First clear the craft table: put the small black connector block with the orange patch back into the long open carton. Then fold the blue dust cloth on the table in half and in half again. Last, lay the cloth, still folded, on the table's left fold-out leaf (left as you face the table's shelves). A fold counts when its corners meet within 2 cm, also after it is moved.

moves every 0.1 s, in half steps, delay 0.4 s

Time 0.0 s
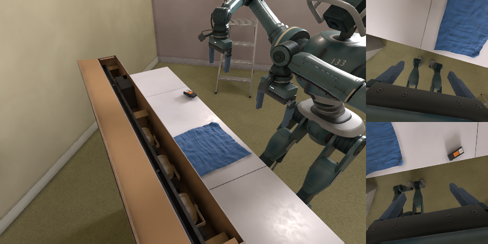C537 R535615505500600499453501588110e574552569 L571619415500600500454500589110e622582363

hold
R496506505498498504500
R486514514494496509500
R473526528488492513500
R464538541484488519500
R459544544482488523500
R459542542484488524500
R463540539485488522497
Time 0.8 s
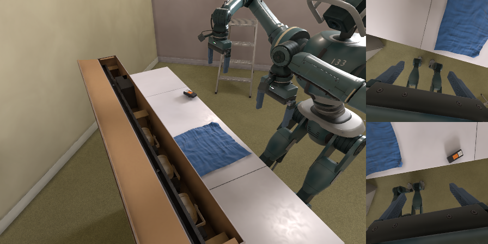C537 R533617506496600496451501587110e574554571 L571619415500600500454500589110e621582363

R467534534488490519500e522590546
R472530525489490517500e533526524
R474526526490492515500
R474528533489492517500
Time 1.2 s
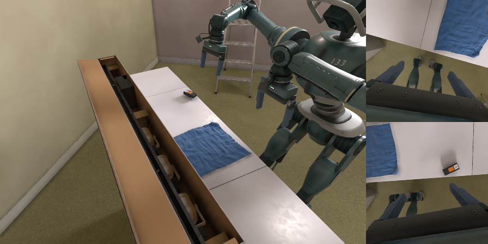C537 R525625515481597483444504582110e577572585 L571619415500600500454500589110e622582363

R463538543485490520500
R456544549481486525500
R456546549481486527500
R461542547481488525497
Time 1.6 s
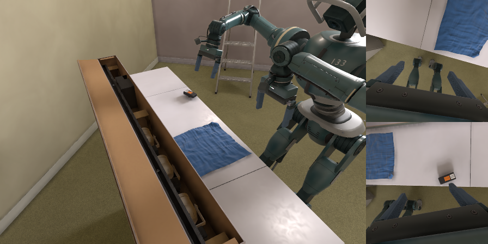C537 R519632521471592473437504578107e583582592 L571619415500600500454500589110e622582363

R470532535486490518500
R479520524493494512500
hold
R498504504499500502500
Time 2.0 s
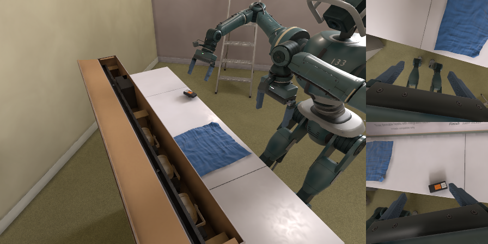C537 R510640530459581458430502571107e592579595 L571619415500600500454500589110e622582363

hold
hold
hold
hold
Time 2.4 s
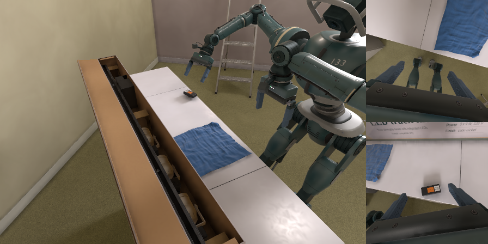C537 R506644535455575452427500568104e594581596 L571619415500600500454500589110e622582363

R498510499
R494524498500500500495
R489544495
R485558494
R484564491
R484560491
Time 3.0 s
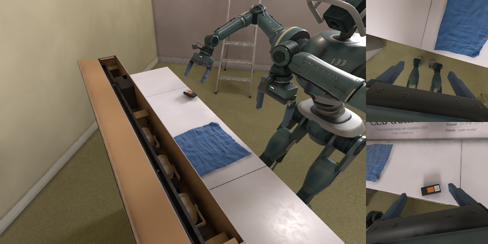C537 R506645535455575452427500569103e594582596 L571619415500600500454500589110e622582363

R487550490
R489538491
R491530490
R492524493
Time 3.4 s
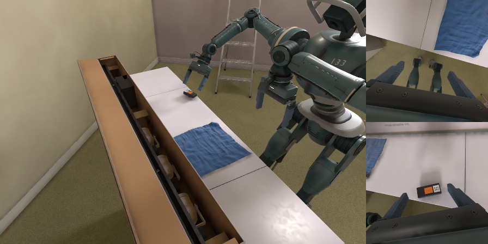C537 R503657533455575452427500568099e589586595 L571619415500600500454500589110e622582363

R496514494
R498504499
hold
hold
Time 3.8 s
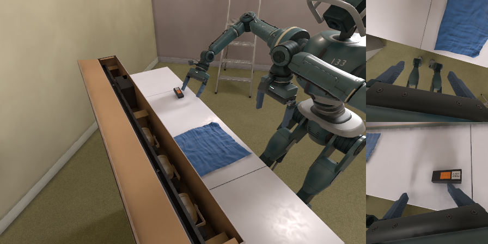C537 R501665531455575452427500569099e583591594 L571619415500600500454500589110e622582363

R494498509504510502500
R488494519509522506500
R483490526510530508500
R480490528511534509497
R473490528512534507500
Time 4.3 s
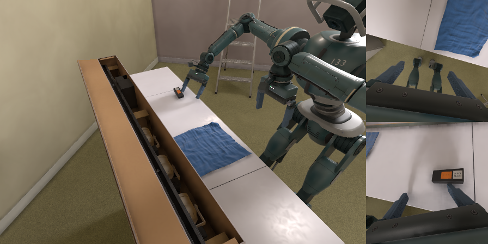C537 R500666531455575452427500569099e582592594 L571619415500600500454500589110e622582363

R465490522511532509496
R457496506508522507500
R455502488503510503500
R457506483
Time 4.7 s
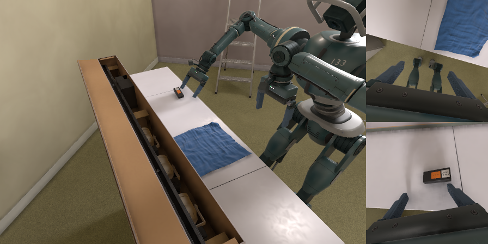C537 R497665535444576467442492581097e583589593 L571619415500600500454500589110e622582363

R466506484
R480502490
R493500497
hold
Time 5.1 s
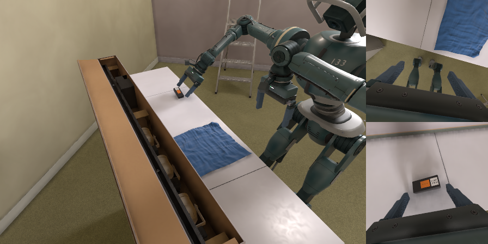C537 R489664537436575481456485588093e578595592 L571619415500600500454500589110e622582363

hold
R500500500500500500471
hold
hold
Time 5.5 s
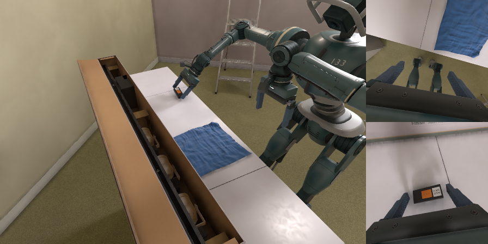C537 R484664535436575481456485588093e575600590 L571619415500600500454500589110e622582363

hold
hold
hold
R501498498
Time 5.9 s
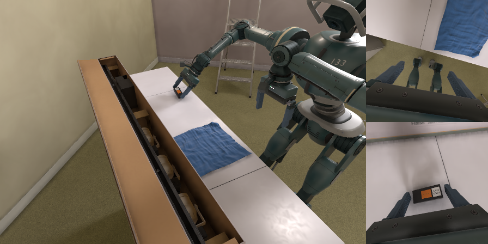C537 R484665535436575481456485588081e575600590 L571619415500600500454500589110e622582363

R500486496498500499490
R497466490499500497500
R496440483498502495500
R495420474494502493500
R492408462494500493500
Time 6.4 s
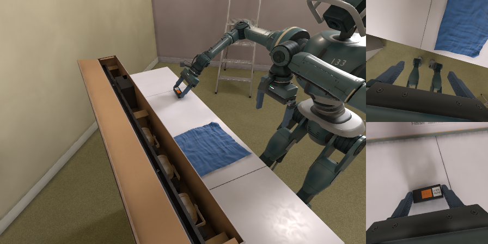C537 R484664535436575481456485588072e575600590 L571619415500600500454500589110e622582363

R487406447494498493500
R483414430494500493500
R477426419495500496500
R473442407497500497500e425546430
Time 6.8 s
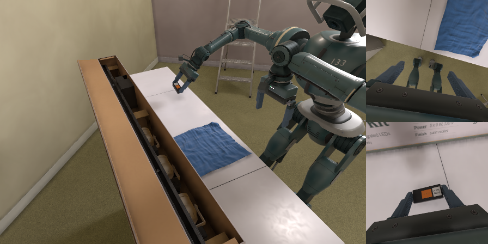C537 R484653532439576479456489589072e575599590 L571619415500600500454500589110e622582363

R473454403e422534416
R471460395498500499500e424524406
R471464395498502499500e432514403
R471464395498502499500
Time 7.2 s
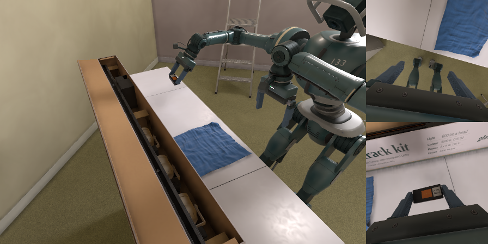C537 R480635518442578476455495589072e565608583 L571619415500600500454500589110e621582363

R471462397498500499500
R471462397498500499500
R472462398498500499500
R475464403498500499500
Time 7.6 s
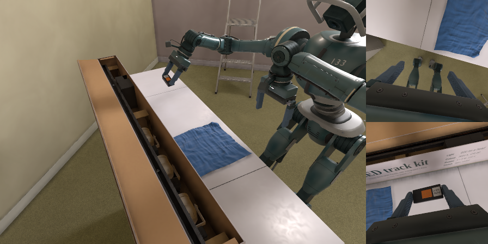C537 R475627497444579475455497589072e549613564 L571619415500600500454500589110e621583363

R477468413498500499500
R481476434498500499500
R488484456
R493492480
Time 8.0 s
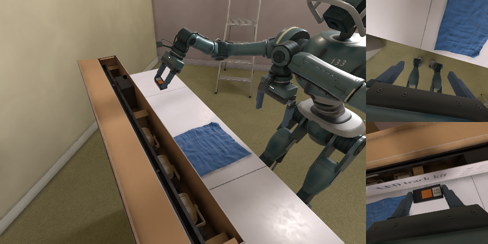C537 R469619475445580474456498590072e539610542 L571619415500600500454500589110e621582363

hold
R498498499
hold
hold
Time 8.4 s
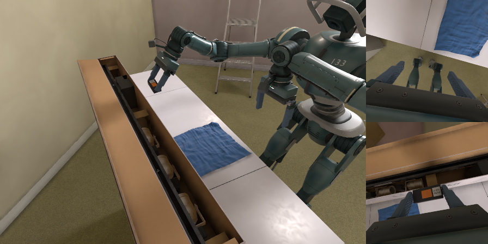C537 R465614461446580474455500590072e537605527 L571619415500600500454500589110e621582363

R489506491497500501500
R475514477492500503500
R457524457489500506500
R443530444485502509500
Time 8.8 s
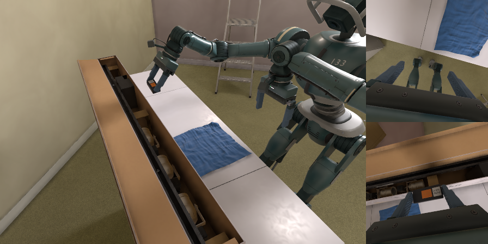C537 R464613460446580473455500589072e537605526 L571619415500600500454500589110e622583363

R434536434483502510500
R431540435483500510500
R445544450488500508500
R462546465491500505500
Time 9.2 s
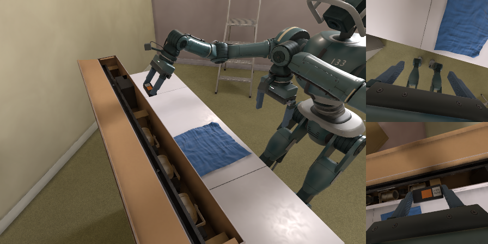C537 R459616455444577470455503589072e537606521 L571619415500600500454500589110e622583363

R477544482
R488540493
R493536497499502502500
R494530498
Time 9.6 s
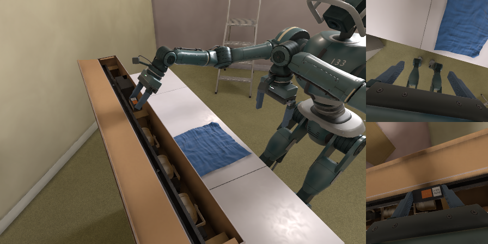C537 R447625443440571462456510589072e538605506 L571619415500600500454500589110e621583363

R497518497500500500500
hold
hold
hold
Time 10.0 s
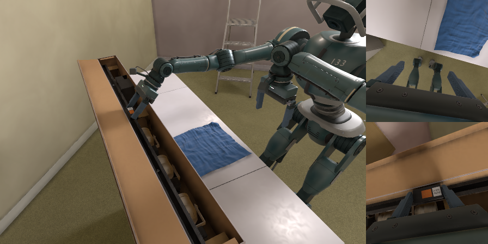C537 R443633440439569461456511589072e540606501 L571619415500600500454500589110e621583363

R499504502
R499506502
R500508500
R500506500
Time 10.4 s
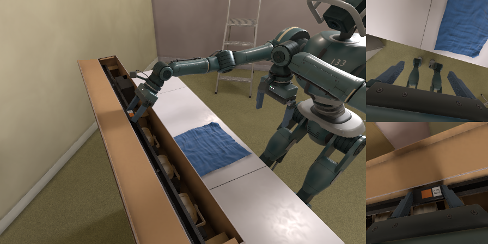C537 R443636440439569461456511589072e540607500 L571619415500600500454500589110e622583363

hold
hold
R500502500500500500505
R500502500500500500516
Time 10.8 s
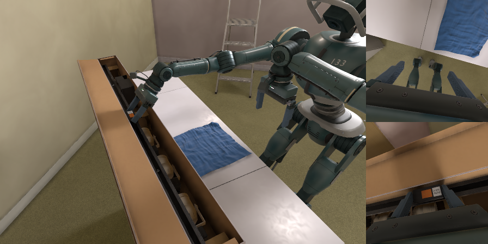C537 R443636440439569461456511589072e540607500 L571619415500600500454500589110e622583363

hold
hold
hold
R500494500
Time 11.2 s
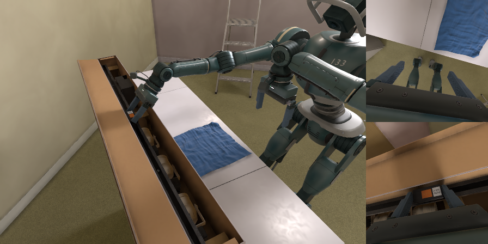C537 R443637440439569461456511589076e540607500 L571619415500600500454500589110e622583363

R504484502
R509468506
R515452510
R523440514503500499497e490486539
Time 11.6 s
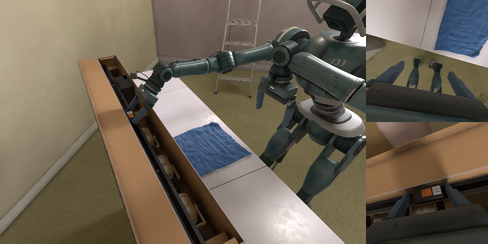C537 R443637440439569461456511589088e540608500 L571619415500600500454500589110e622583363

R543442522508496497500
R565454531516492493500
R587476542523488490500
R599490544531484489493 L500502500500498500496
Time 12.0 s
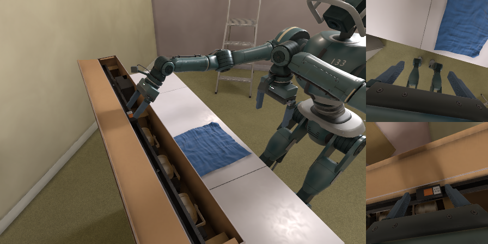C537 R445629441439569461456511589088e539607504 L571619415500600500454500589110e621583363

R596504541531480489500 L497508501500490500500
R590510533528476490495 L492516503500480500489
R579516524525470491500 L489524506500470500500
R571518516523468490495e502502531 L489528506500464500494
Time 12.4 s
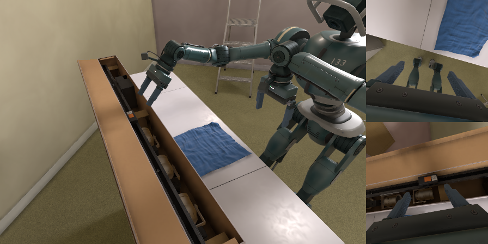C537 R460620448444576467451502587080e537607517 L571619415500600500453500589110e621582363

R565520511521466491500e501498524 L489530506500462500500
R559520509519466490495 L487530505499462502493
R555522507518466492500 L486530507499462502500
R556524506518464492495 L488530508502462501494
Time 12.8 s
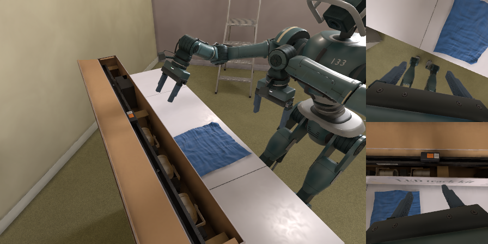C537 R477622455454584473435489575069e537609527 L569623416500600500440500580094e621583363

R556524506518464492500 L489530506502462501500
R553522507518464492495 L487530505499462502493
R553522507518466492500 L487530505499462502500
R553522507516466492496 L488528508500462500494
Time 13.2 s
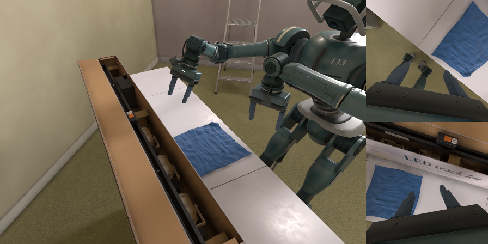C537 R490626457465590475418483555059e537610531 L567629417500600500420500560081e619585364

R553522507516466493500 L488530508502462501500
R553522508517466494495 L489530506500462500493
R553522508518466492500e500498504 L487530505500462500500
R553522507516464492496e499484508 L487530505499462502493
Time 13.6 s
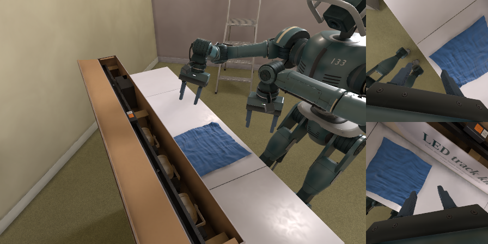C537 R500630458474594479408482534053e538611533 L564635418499600500408500539073e617588365

R553524508516464493500e499480513 L489530506499464502500e493504506
R552530510516464493497e500482511 L489530506500462500494
R549536511515466491500e501494509 L487528505502462501500
R547544511513466490500e501504507 L486530507502462501493
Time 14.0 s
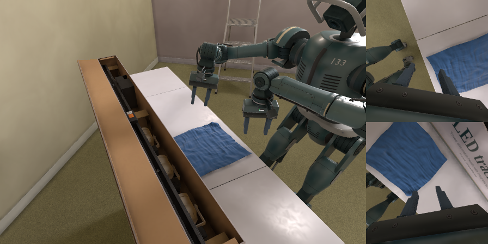C537 R512636460484598486401484504040e538612534 L561642420499600500400500508055e615590367

R545552512512464492500e503518508 L489530506499462502500
R542556513510464491500 L489528506499464502496
R532550511507472492500 L489526506500468500500
R522540509504480495500 L491522505500474500500
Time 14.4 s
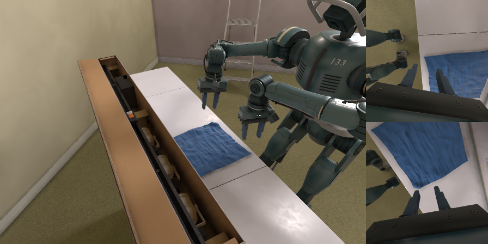C537 R523643462492599493403490477037e538608537 L559648421499600500402499480042e613592369

R511522505 L495512502500486500500
R504506502501498498500
hold
hold
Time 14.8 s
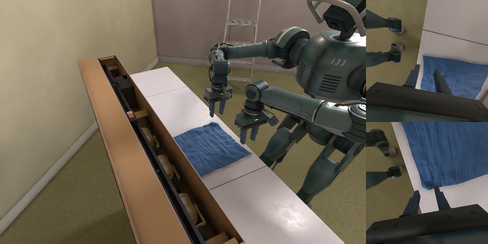C537 R531653464498600499411498455037e539613538 L556654422499600499410499457036e611594371

R501510498 L502510501
R503524497 L502524501
R505540493 L504540502
R505548493 L504548502
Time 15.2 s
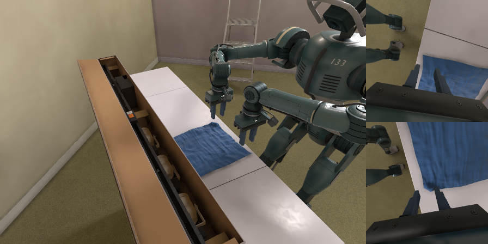C537 R532655464499600499412499453037e539614539 L556655422499600499412499453036e610595371

R502546494 L504546502
R501538498 L503540499
R501530498 L500528500
R502522501 L500522500
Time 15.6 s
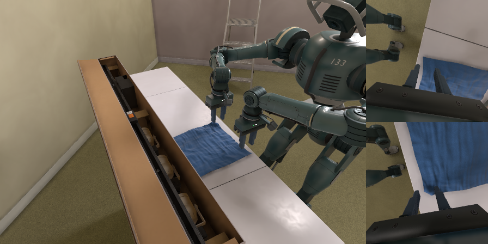C537 R533661463499600499412499453037e539616538 L556661423499600499412499453036e610597371

R500512500
R500504500
hold
hold
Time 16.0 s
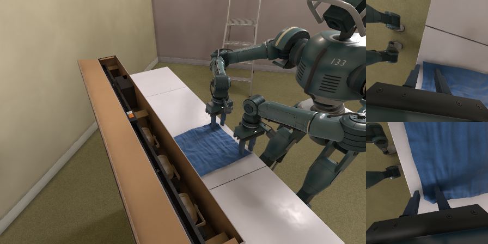C537 R533668463499600499412499453037e540620538 L557668423499600499412499453036e610602371

R500504500
R500506500
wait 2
R496504498500498500491 L497504497500500500492
R493504497500498500484 L495504496500500500484
R491502494 L493502495
R493502495501500498485 L493504497501500498490
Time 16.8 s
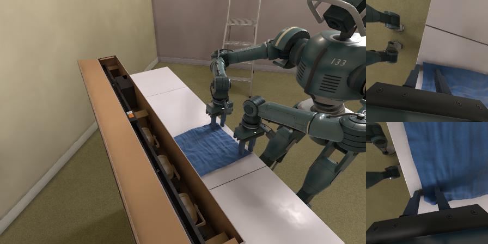C537 R533669463498600499412498453037e540620538 L557669423499600499412498453036e610602371

R491504496 L491504496
R491504496501500498493 L493504497500500500493
R491504496 L491504494
R493504497 L491504494
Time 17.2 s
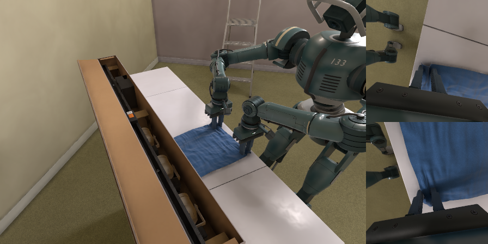C537 R532669462498600499412498452016e540620538 L555669422498600499412498453015e610602371

R494504498502502501504 L493504495500500500503
hold
R498504499500500500500
hold
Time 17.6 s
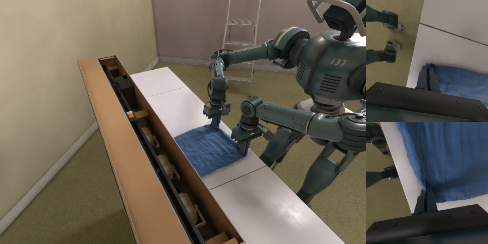C537 R530669461499600499412499452003e540620537 L554669421498600499412498453004e609602372

hold
hold
R497502501500500500497 L499502497501500498497
R497496501 L501496498
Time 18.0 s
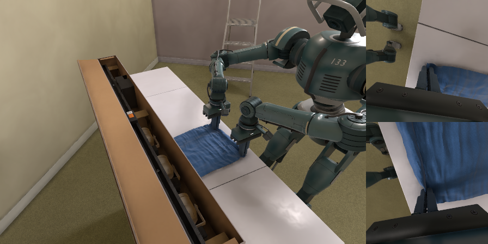C537 R530669461499600499412498452004e540620536 L553669421498600499412498453004e609602372

R500484500 L500484500
R504466502 L502466501
R506442502 L503442503
R506422502500500500508 L505424504500500500508
R507414503 L505414504500500500500
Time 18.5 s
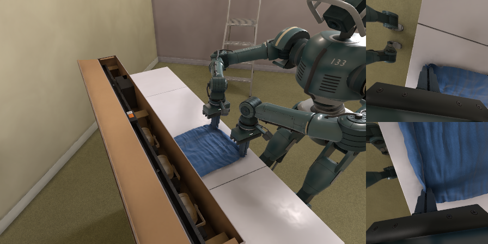C537 R529669461499600499412498452002e540620536 L553668421499600499412499453002e609602372

R507416503e491450494 L505416504
R506434502e493444497 L503434503
R504454502e496458500 L504454502
R502478501 L502478501
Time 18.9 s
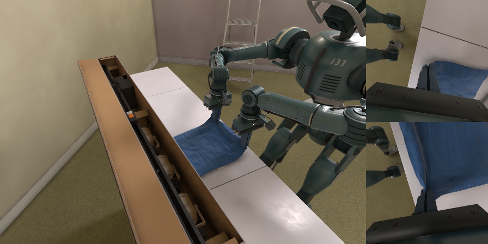C537 R530656462499600499412498452003e539616536 L554655421499600499412498453003e610597371

L500494500
hold
hold
L500500500
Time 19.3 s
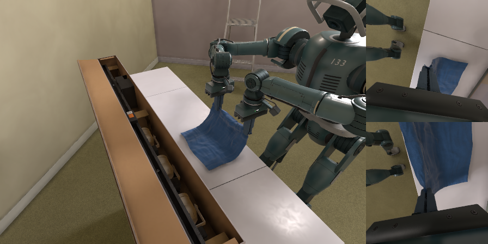C537 R532643462499600499412498452003e538606536 L555643422499600499412498453003e610590372

R498500499 L496500498
R485502494500502500500 L483502493499500502500
R470506488 L467506485498500504500
R447512481 L445510476500500506500
R433520475 L429516467499502508500
R424532469503502499500 L418528462499502508500
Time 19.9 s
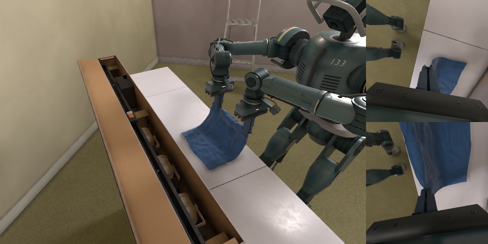C537 R532643462499600499412498452003e538606536 L555643422499600499412498453003e610590372

R423544466 L419542461499502508500
R431552468 L426552464499502508500
R444552473 L440554467499502508500
R461542480 L458542476499500508500
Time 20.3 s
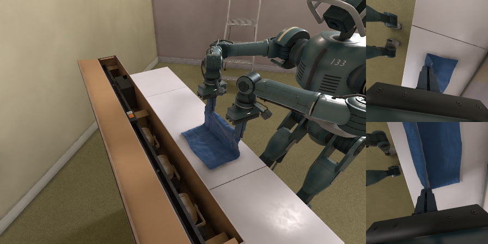C537 R522645458499600499412499453003e537606531 L544644417495600499412495453003e608591374

R473530487 L472530484
R486514492 L486516492
hold
R500500500
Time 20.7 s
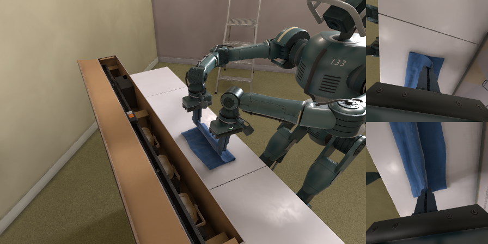C537 R508655452500600500411500454003e537609521 L529654410490600499411491455003e603598380

hold
R500502500 L500502500
R494510498 L496510498
R491520496 L493520495
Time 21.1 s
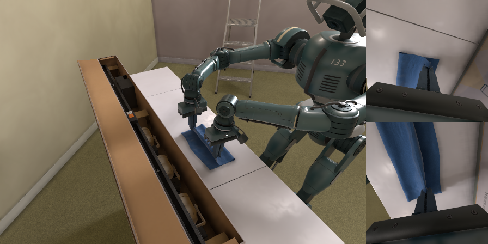C537 R504659450500600500411500454003e537611517 L525658408488599498412489454003e602600382

R486532492 L491530494
R484536491 L490536494
R486532492 L491532494
R489524495500500500517 L491524494500500500517
R487512495 L486510492
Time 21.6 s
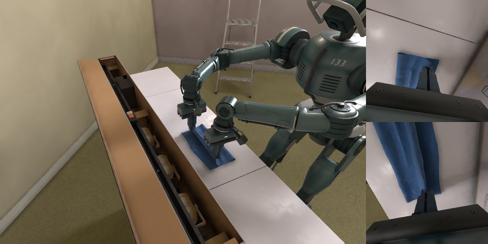C537 R503661449500600500411500454003e537611516 L525660407488599498412489454003e601601383

R481502492500500500523 L482500491500500500526
R477498493 L482496491
R475498498 L482494491
R472500506 L477492488
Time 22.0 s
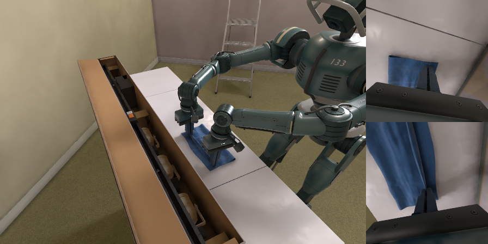C537 R501667448500600500411500454007e538614513 L523667406488599499412489454003e600605385

R467498512 L477484486
R463496517 L494460489497502501500
R465486518 L516438487497508501500
R484462517499504502500e493476508 L547440465496518498503
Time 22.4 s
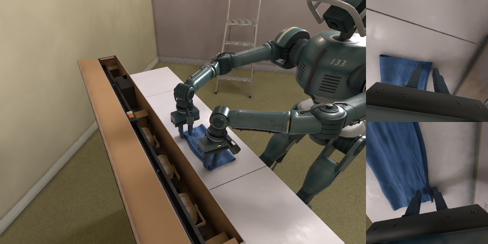C537 R496668447500600500411500454030e539613509 L519666404488599499412489454029e598605389

R505444515500508500500e491468527 L569456442497528497504
R514450512500520500500e491476529 L581466429495534496500
R514470508500532500500 L581470427495536496500
R513486505498538499500 L581472427495536496500
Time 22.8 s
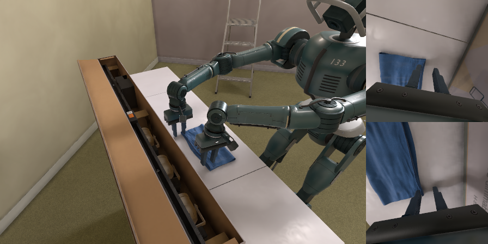C537 R489667450501600500411501454030e539612506 L518659402488599498411488457029e598601389

R511494505499540497503 L581472427495534496504
R513498505501540498500 L581470427495534496500e576480440
R511498505500540500500 L579470428495534496500e578482447
R511498505498540499500 L573474432495532496500e574486457
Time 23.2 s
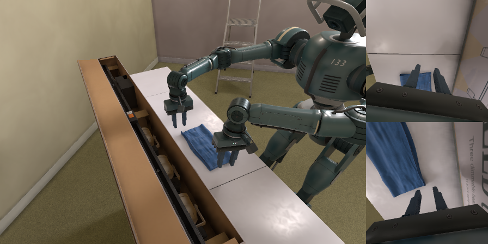C537 R491657452500600500406500466030e538607511 L533650388489599497403489478033e611596370

R509498504498540499500 L565476440495528496500
R511498505501540498500 L549484455497522497500
R511498505501540498500 L531488472499514497503
R511498505498540499500 L517494485498508499500
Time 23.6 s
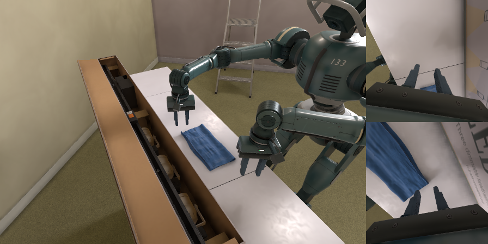C537 R493656453501600500400501495033e537607514 L550644373490599496401490503037e628592357

R509498504498538499503 L504498495498502499500
R510496502498538499500 L500500500
R509498504501540498500
R511498505501540498500
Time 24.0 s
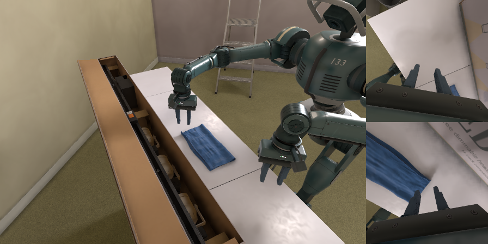C537 R495656454502600499403502524033e537608516 L560640364491599495402492520040e639591351

R511498505500540500500
R512496503498538499500
R511498505498540499500
R509498504501540498500
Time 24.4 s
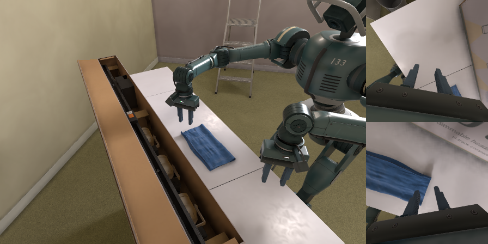C537 R497655455502600498413503550036e537609519 L561640363491599495402492521040e639591351

R509498504501538498500e500496511
R510496502498534499500
R507496503498526499500
R504498502500514500500
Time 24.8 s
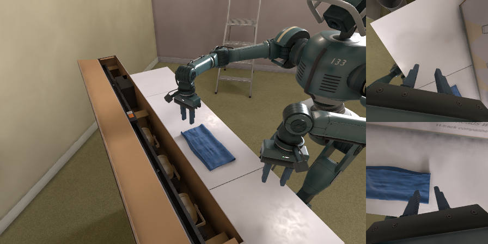C537 R500654456502600497431504573036e537610522 L561640363491599495402492521040e639591351

hold
hold
R502512501
R502526501
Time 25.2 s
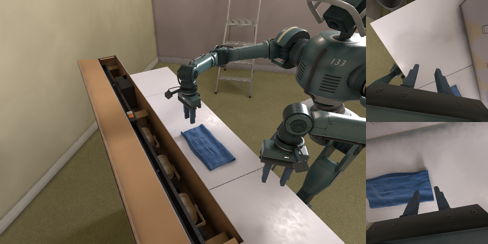C537 R502654457502600496451505587036e537610524 L561640363491599495402492521040e639591351

R501544503499498497500
R501554503
R503552503
R502542501
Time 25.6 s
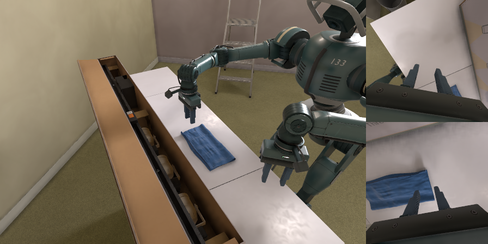C537 R502654457502600496453504588036e537611524 L561640363491599495402492521040e639591351

R500530500
R501524498
R500512500
R500504500
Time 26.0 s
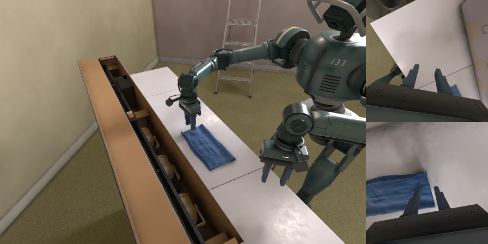C537 R502665457503600496452505588036e538615525 L561640363491599495402492521040e639591351

hold
hold
R500504500
R500508500
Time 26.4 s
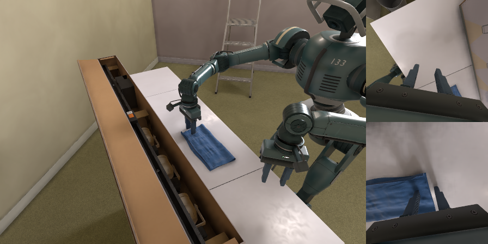C537 R502669457503600496452505588036e538618525 L561640363491599495402492521040e639591351

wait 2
R502506496500500500494
R503504493500500500486
R506504491
R505504493500500500490
R506504491
R503504493500500500493
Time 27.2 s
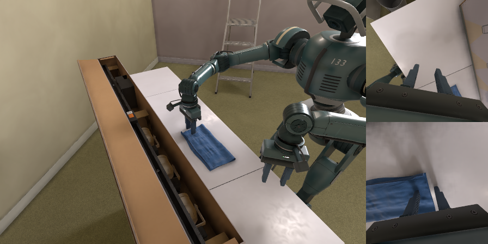C537 R502669457502600495452505588033e538618525 L561640363491599495402492521040e639591351

R504504491
R503504493
R504504495
hold
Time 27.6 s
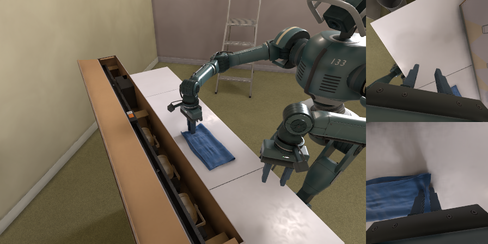C537 R503669455502600495452506588014e538618524 L561640363491599495402492521040e639591351

R500504500500500500496
R500504500
R500504500501500498504
R501504498501500498497
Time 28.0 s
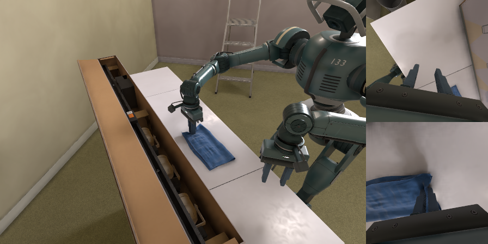C537 R504669454502600495452506588007e538618523 L561640363491599495402492521040e639591351

R501502498502500501497
R501496498
R504484495500500500500
R508468486
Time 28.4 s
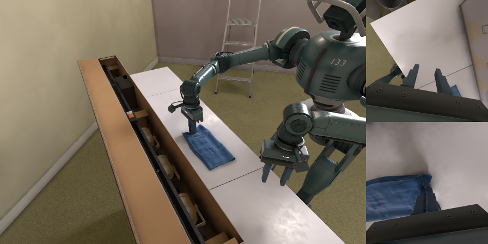C537 R504669454503600495452506588006e538618523 L561640363491599495402492521040e639591351

R514446471502500501500
R522434457504500502508e497466464
R529436445506502502500e499462450
R532448437507502503508
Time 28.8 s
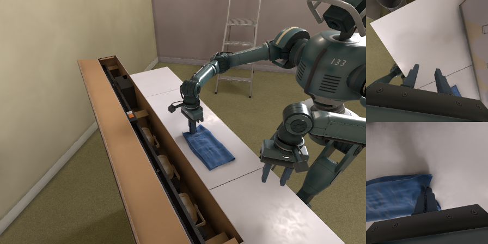C537 R504669453502600496452505588004e538617522 L561640363491599495402492521040e639591351

R536466428
R536482428503500503500
R529494440
R520500461
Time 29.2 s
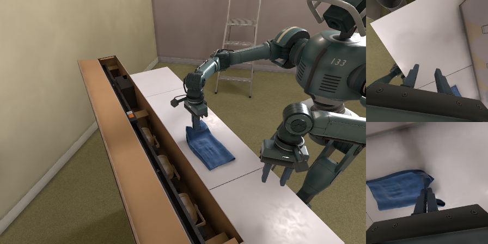C537 R509656445502600497452503588005e538611515 L561640363491599495402492521040e639591351

R510502480
hold
hold
hold
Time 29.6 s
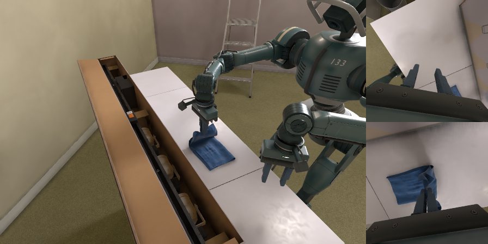C537 R515651432500600500453500588005e540608501 L561640363491599495402492521040e639591351

hold
R500500500
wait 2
R505502487500502500500 L497502501501510498500
R511506472500504500500 L497504503501522498500
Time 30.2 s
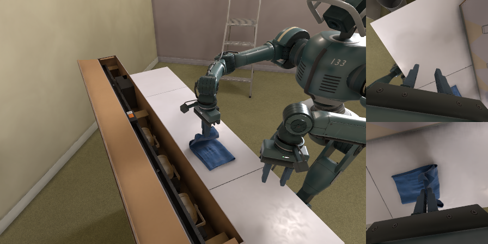C537 R517651429500600500453500588005e541608499 L561640363491599495402492521040e639591351

R518514456500506500500 L496506505502530496500
R522522446500508500500 L496506505500534496500
R524532445 L493504506500538496500
R522538451 L495504507500538496500
R518536462 L495506507500538496500
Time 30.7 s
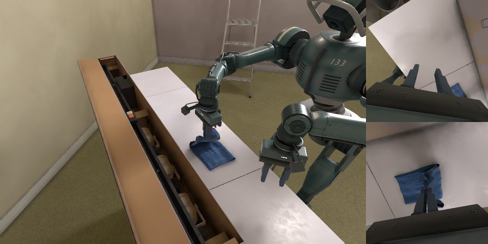C537 R519652425500600500454500589005e541608497 L561641364491600496405493530040e639591351

R513526473 L495506507500538496500
R507514488 L495506507500538494500
L495506507500538494500
R500500500 L493506506500538496500
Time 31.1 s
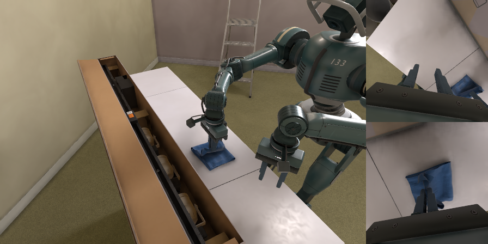C537 R523659414500600501457500590005e546610486 L560642365494600498416496555040e637592352

L494506504500536496500
L497504503500532496500
L498504504500526496500
L497502501501514498500
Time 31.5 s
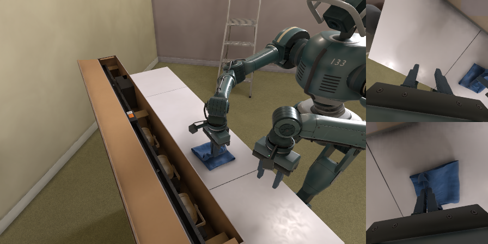C537 R525662412500600500457500590005e549612483 L558643366497600499435499576040e634593353

hold
L500500500
hold
R501502498
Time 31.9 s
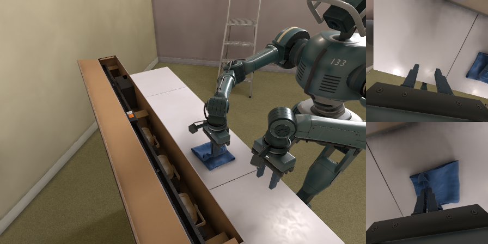C537 R525662412500600500457500590005e549612483 L558644367500600500452500588040e631594354

R502512494
R506522490
R506528490e507504492
R505526489499500502515
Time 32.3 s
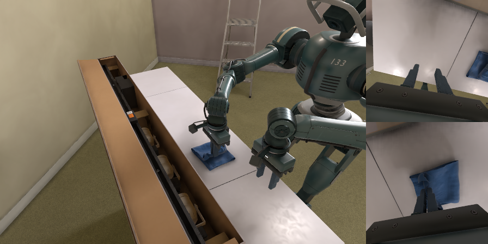C537 R525662412500600500457500590005e549612483 L558644367500600500453500588040e631594354

R505516487
R509506484500500500524
R510500480
R509498482
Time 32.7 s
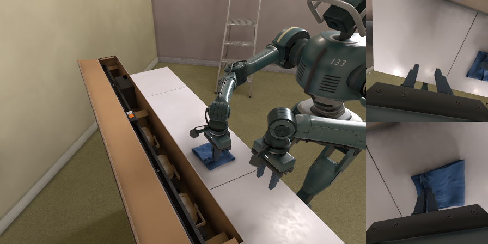C537 R526666410500600500457500590005e550613481 L558644367500600500453500588040e631594354

R507498488
hold
hold
hold
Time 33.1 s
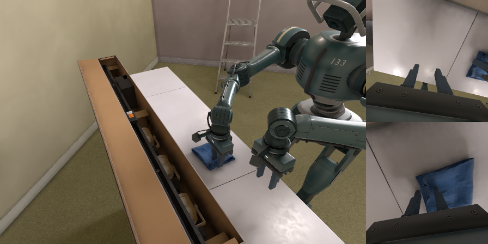C537 R528667406500600500457500590032e552613478 L558644367500600500453500588040e631594354

R500500489
R503500477
R504498469
R503494471
R503472482
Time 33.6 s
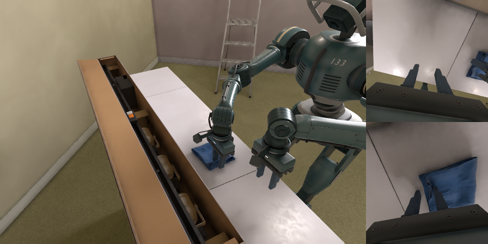C537 R528667406500600500457500590032e553612476 L558644367500600500453500588040e631594354

R503450499
R495436528
R489436558
R484446576
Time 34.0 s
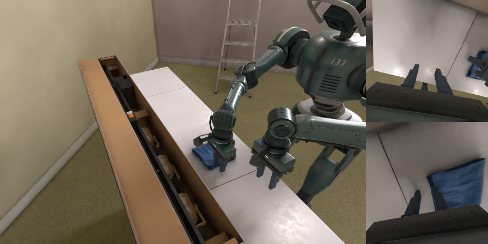C537 R529667400500600500457500590032e560610469 L558644367500600500453500588040e631594354

R485458578e444494585
R490472563
R493482545501502498500
R497492523
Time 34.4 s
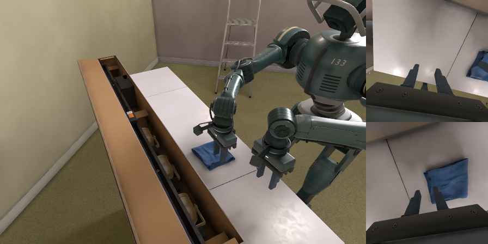C537 R528655405499600500457500590032e553607476 L558644367500600500453500588040e631594354

hold
hold
hold
hold
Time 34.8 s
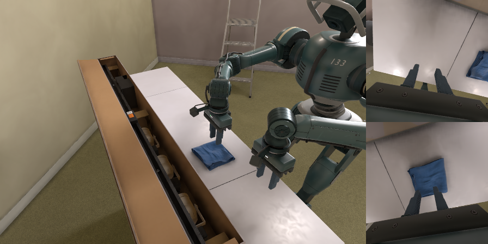C537 R525648418500600500457500590032e544606490 L558644367500600500453500588040e631594354

R501508492500500500497
R503518482500502500496 L500500500
R506534470500504500497
R506544464500504500500
R507552457500504500497
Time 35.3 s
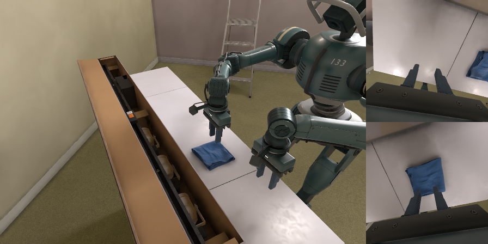C537 R525648419500600500458500591032e544606491 L558644367500600500453500588040e631594354

R507554457499506502500
R506550470499504502497
R504540484
R500532494
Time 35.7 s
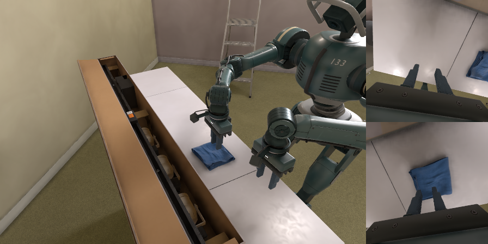C537 R526654414500600500460500591026e547608485 L558644367500600500453500588040e631594354

R499526497
R500514500
hold
R500500500
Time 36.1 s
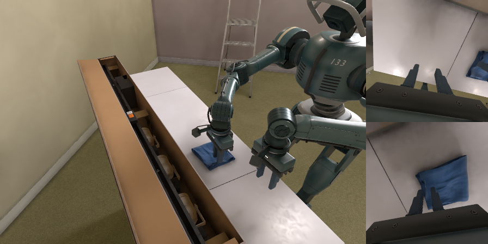C537 R528664407500600500462500592020e552612478 L558644367500600500453500588040e631594354

hold
R500500500500500500497
R500500500500500500496
R499500502
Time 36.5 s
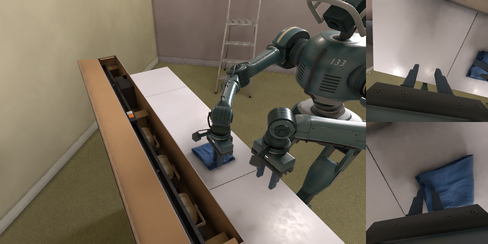C537 R528668407500600500462500592020e552614478 L558644367500600500453500588040e631594354

R498500504
R498500504500500500497
hold
R500500500500500500497
hold
R500500500500500500497
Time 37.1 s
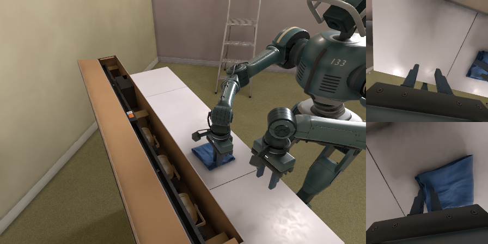C537 R527668407500600500462500592016e552614479 L558644367500600500453500588040e631594354

R503496497500498500500
R507492492500496500497
R511494489500494500500
R511502489500494500500
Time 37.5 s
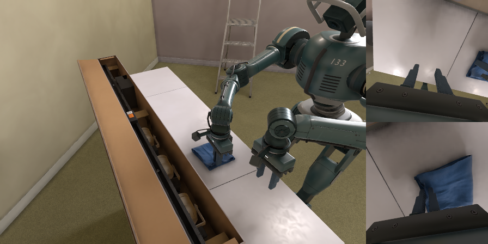C537 R527668408500600500462500592009e552614479 L558644367500600500453500588040e631594354

R507504494500496500508
R503502497
hold
hold
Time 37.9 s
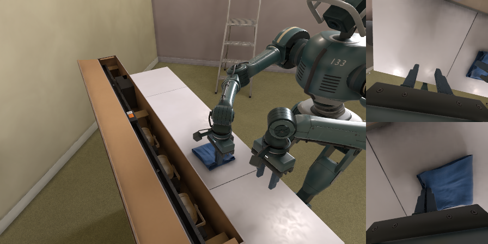C537 R528667407500600500460500592002e552613478 L558644367500600500453500588040e631594354

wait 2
R502500496500500500515
R504500491500500500519
R504498491
R502492496
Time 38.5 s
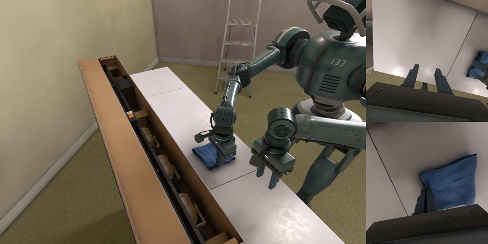C537 R529667405500600500458500591003e553614477 L558644367500600500453500588040e631594354

R500480500
R498466504500500500503
R494450519e478472521
R487438538500500500504
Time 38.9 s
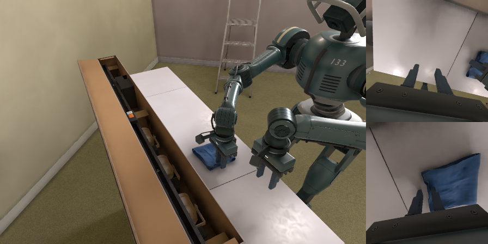C537 R530667404500600500458500591022e554613475 L558644367500600500453500588040e631594354

R482440555
R481448562
R483462552501498498500
R488474536
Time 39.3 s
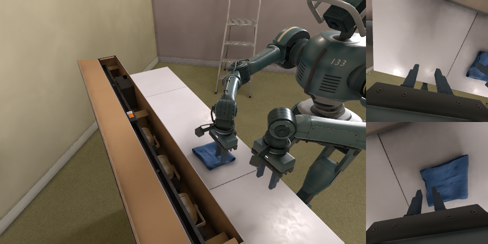C537 R529659407500600500458500591028e552610477 L558644367500600500453500588040e631594354

R495488517
hold
hold
hold
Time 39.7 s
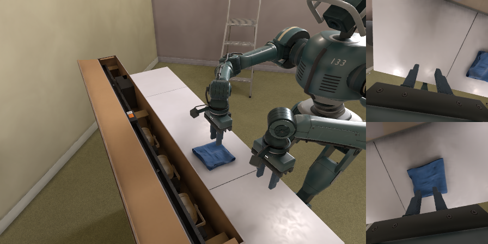C537 R526649418500600500457500590029e545606489 L558644367500600500453500588040e631594354

R500500500
R499500502500500500503
R499496513
R499490530 L497500501
R498484553 L488502513
R497478572 L476504527500502500500
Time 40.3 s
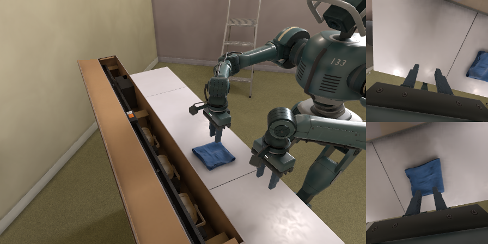C537 R525648419500600500457500590029e544606491 L558644367500600500453500588040e631594354

R494472588e474480591 L459506548
R493470597500500500503e476462601 L445508562500504500500
R493466601e481458605 L434510577e431494554
R493468601501500498503e492466598 L430510582499504502500e425498562
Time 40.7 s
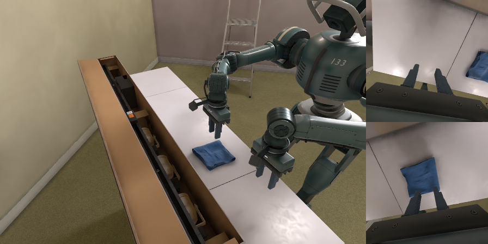C537 R525646425500600500457500590032e541606497 L557644368500600500453500588040e630594355

R495466602e500474595 L427512585499504502500e426504571
R495468602e506482591 L429520583500504500500
R493468601e514474594 L435528579
R494468599501500498503e518474587 L446536575499502502500
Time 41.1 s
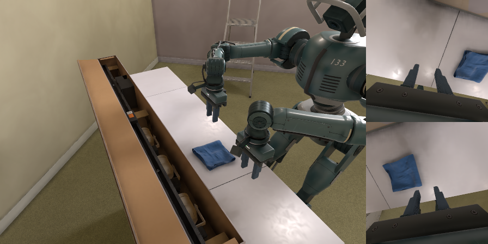C537 R524640444499600499457500590035e537601517 L546646380501600500455500589040e619594363

R495468591e521482580 L454544570
R495474580 L462552562
R495480561 L472550543
R498486542 L487550521
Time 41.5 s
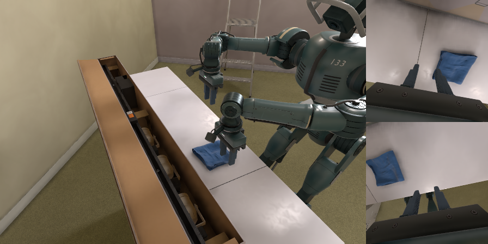C537 R522633465499600500457500590036e538596537 L532650397501600500457500590040e604596379

R499492519 L498540499
R500498504 L504530491
L506524490
L505522493
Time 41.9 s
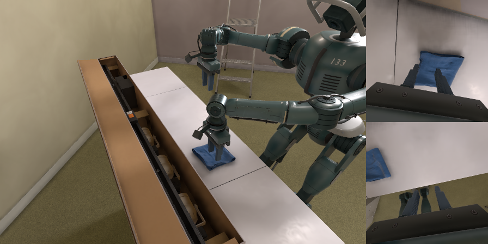C537 R521627482500600499457500590039e542594552 L523660410500600500457500590040e596601393

R500500500 L502514496
L501506498500500500497
hold
hold
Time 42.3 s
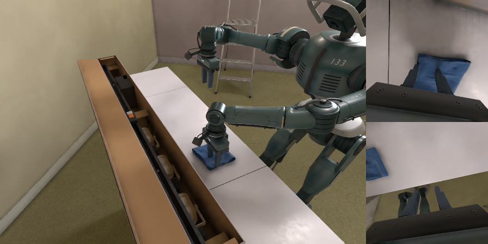C537 R521626485500600500457500590039e543594554 L524667409500600500457500590040e596605393

hold
hold
L505504487
L515504469500500500503
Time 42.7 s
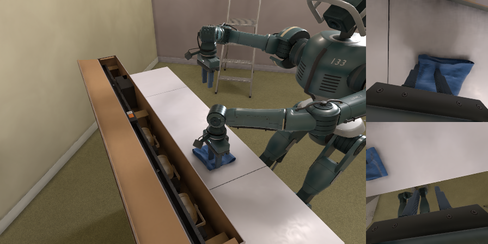C537 R521626485500600500457500590039e543594554 L524668409500600500457500590038e597606392

L527504444
L536504426
L542504413501500498497
L546504409
L547504405
L548502403
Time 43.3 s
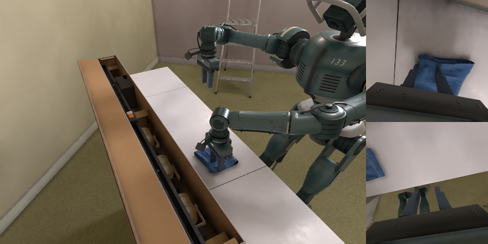C537 R521626485500600500457500590039e543594554 L527668403499600500457500590041e600605386

L547502405
L547502407
L547502405498500499503
L547502405
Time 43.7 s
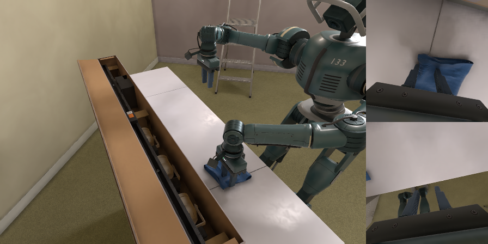C537 R521626485500600500457500590039e543594554 L535668385499600501457499590038e609605372

L545502410
L540502417499500497497
L531502435
L523502455
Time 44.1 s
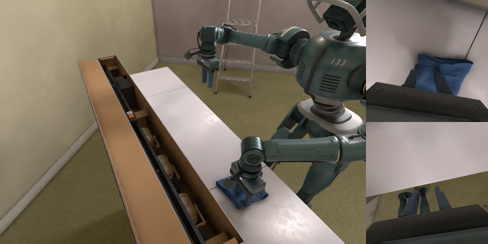C537 R521626485500600500457500590039e543594554 L545668366499600500457499590038e619604362

L513502479
hold
hold
hold
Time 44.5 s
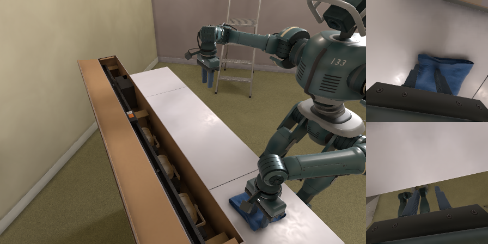C537 R521626485500600500457500590039e543594554 L553668350500600500457500590038e627604357

L500502500500500500503
hold
hold
L498502499498500499497
hold
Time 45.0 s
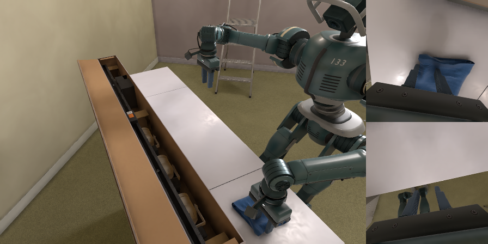C537 R521626485500600500457500590039e543594554 L554668347500600500457500590038e628604356

L500502500
hold
L500492500
L500476500500500500504
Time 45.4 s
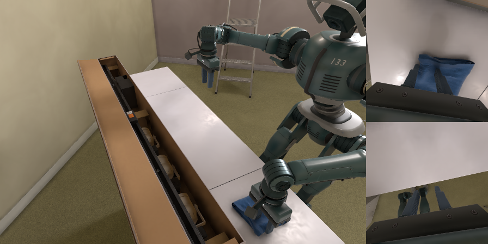C537 R521626485500600500457500590039e543594554 L554668347500600500457500590038e628604356

L501452498
L505432498500500500512
L518420492
L536414486500500500514
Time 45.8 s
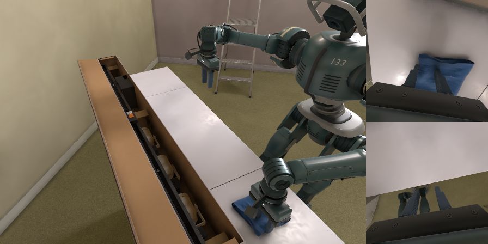C537 R521626485500600500457500590039e543594554 L554667347500600500457500590038e628604356

L548414483
L551418480500500500508
L544434483e542466487
L531452487
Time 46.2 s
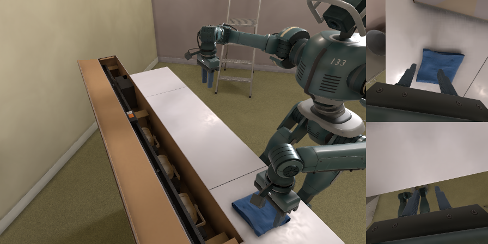C537 R521626485500600500457500590039e543594554 L557653346500600500457500590058e630599354

L518474492
L508490497
hold
hold
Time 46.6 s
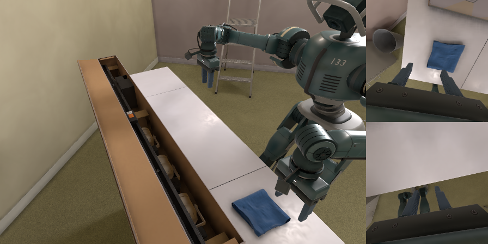C537 R521626485500600500457500590039e543594554 L567637342500600499458500591070e640591351

hold
hold
hold
hold
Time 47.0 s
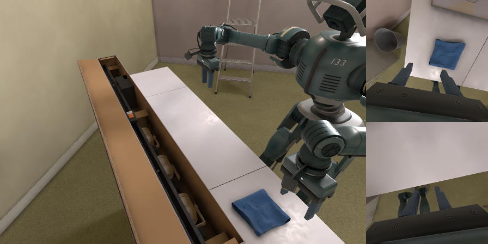C537 R521626485500600500457500590039e543594554 L569635341500600499457500591070e642590350

hold
hold
hold
hold
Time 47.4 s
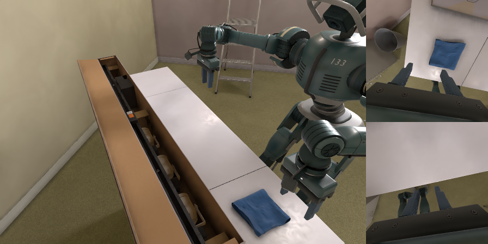C537 R521626485500600500457500590039e543594554 L568635341500600499457500591070e642590350

hold
hold
hold
hold
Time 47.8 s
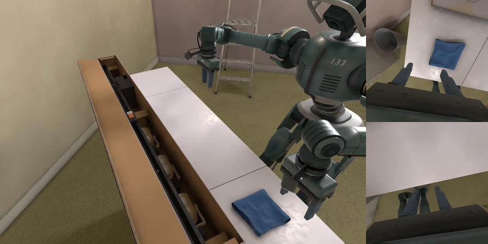C537 R521626485500600500457500590039e543594554 L568635341500600499457500591070e642590350

done
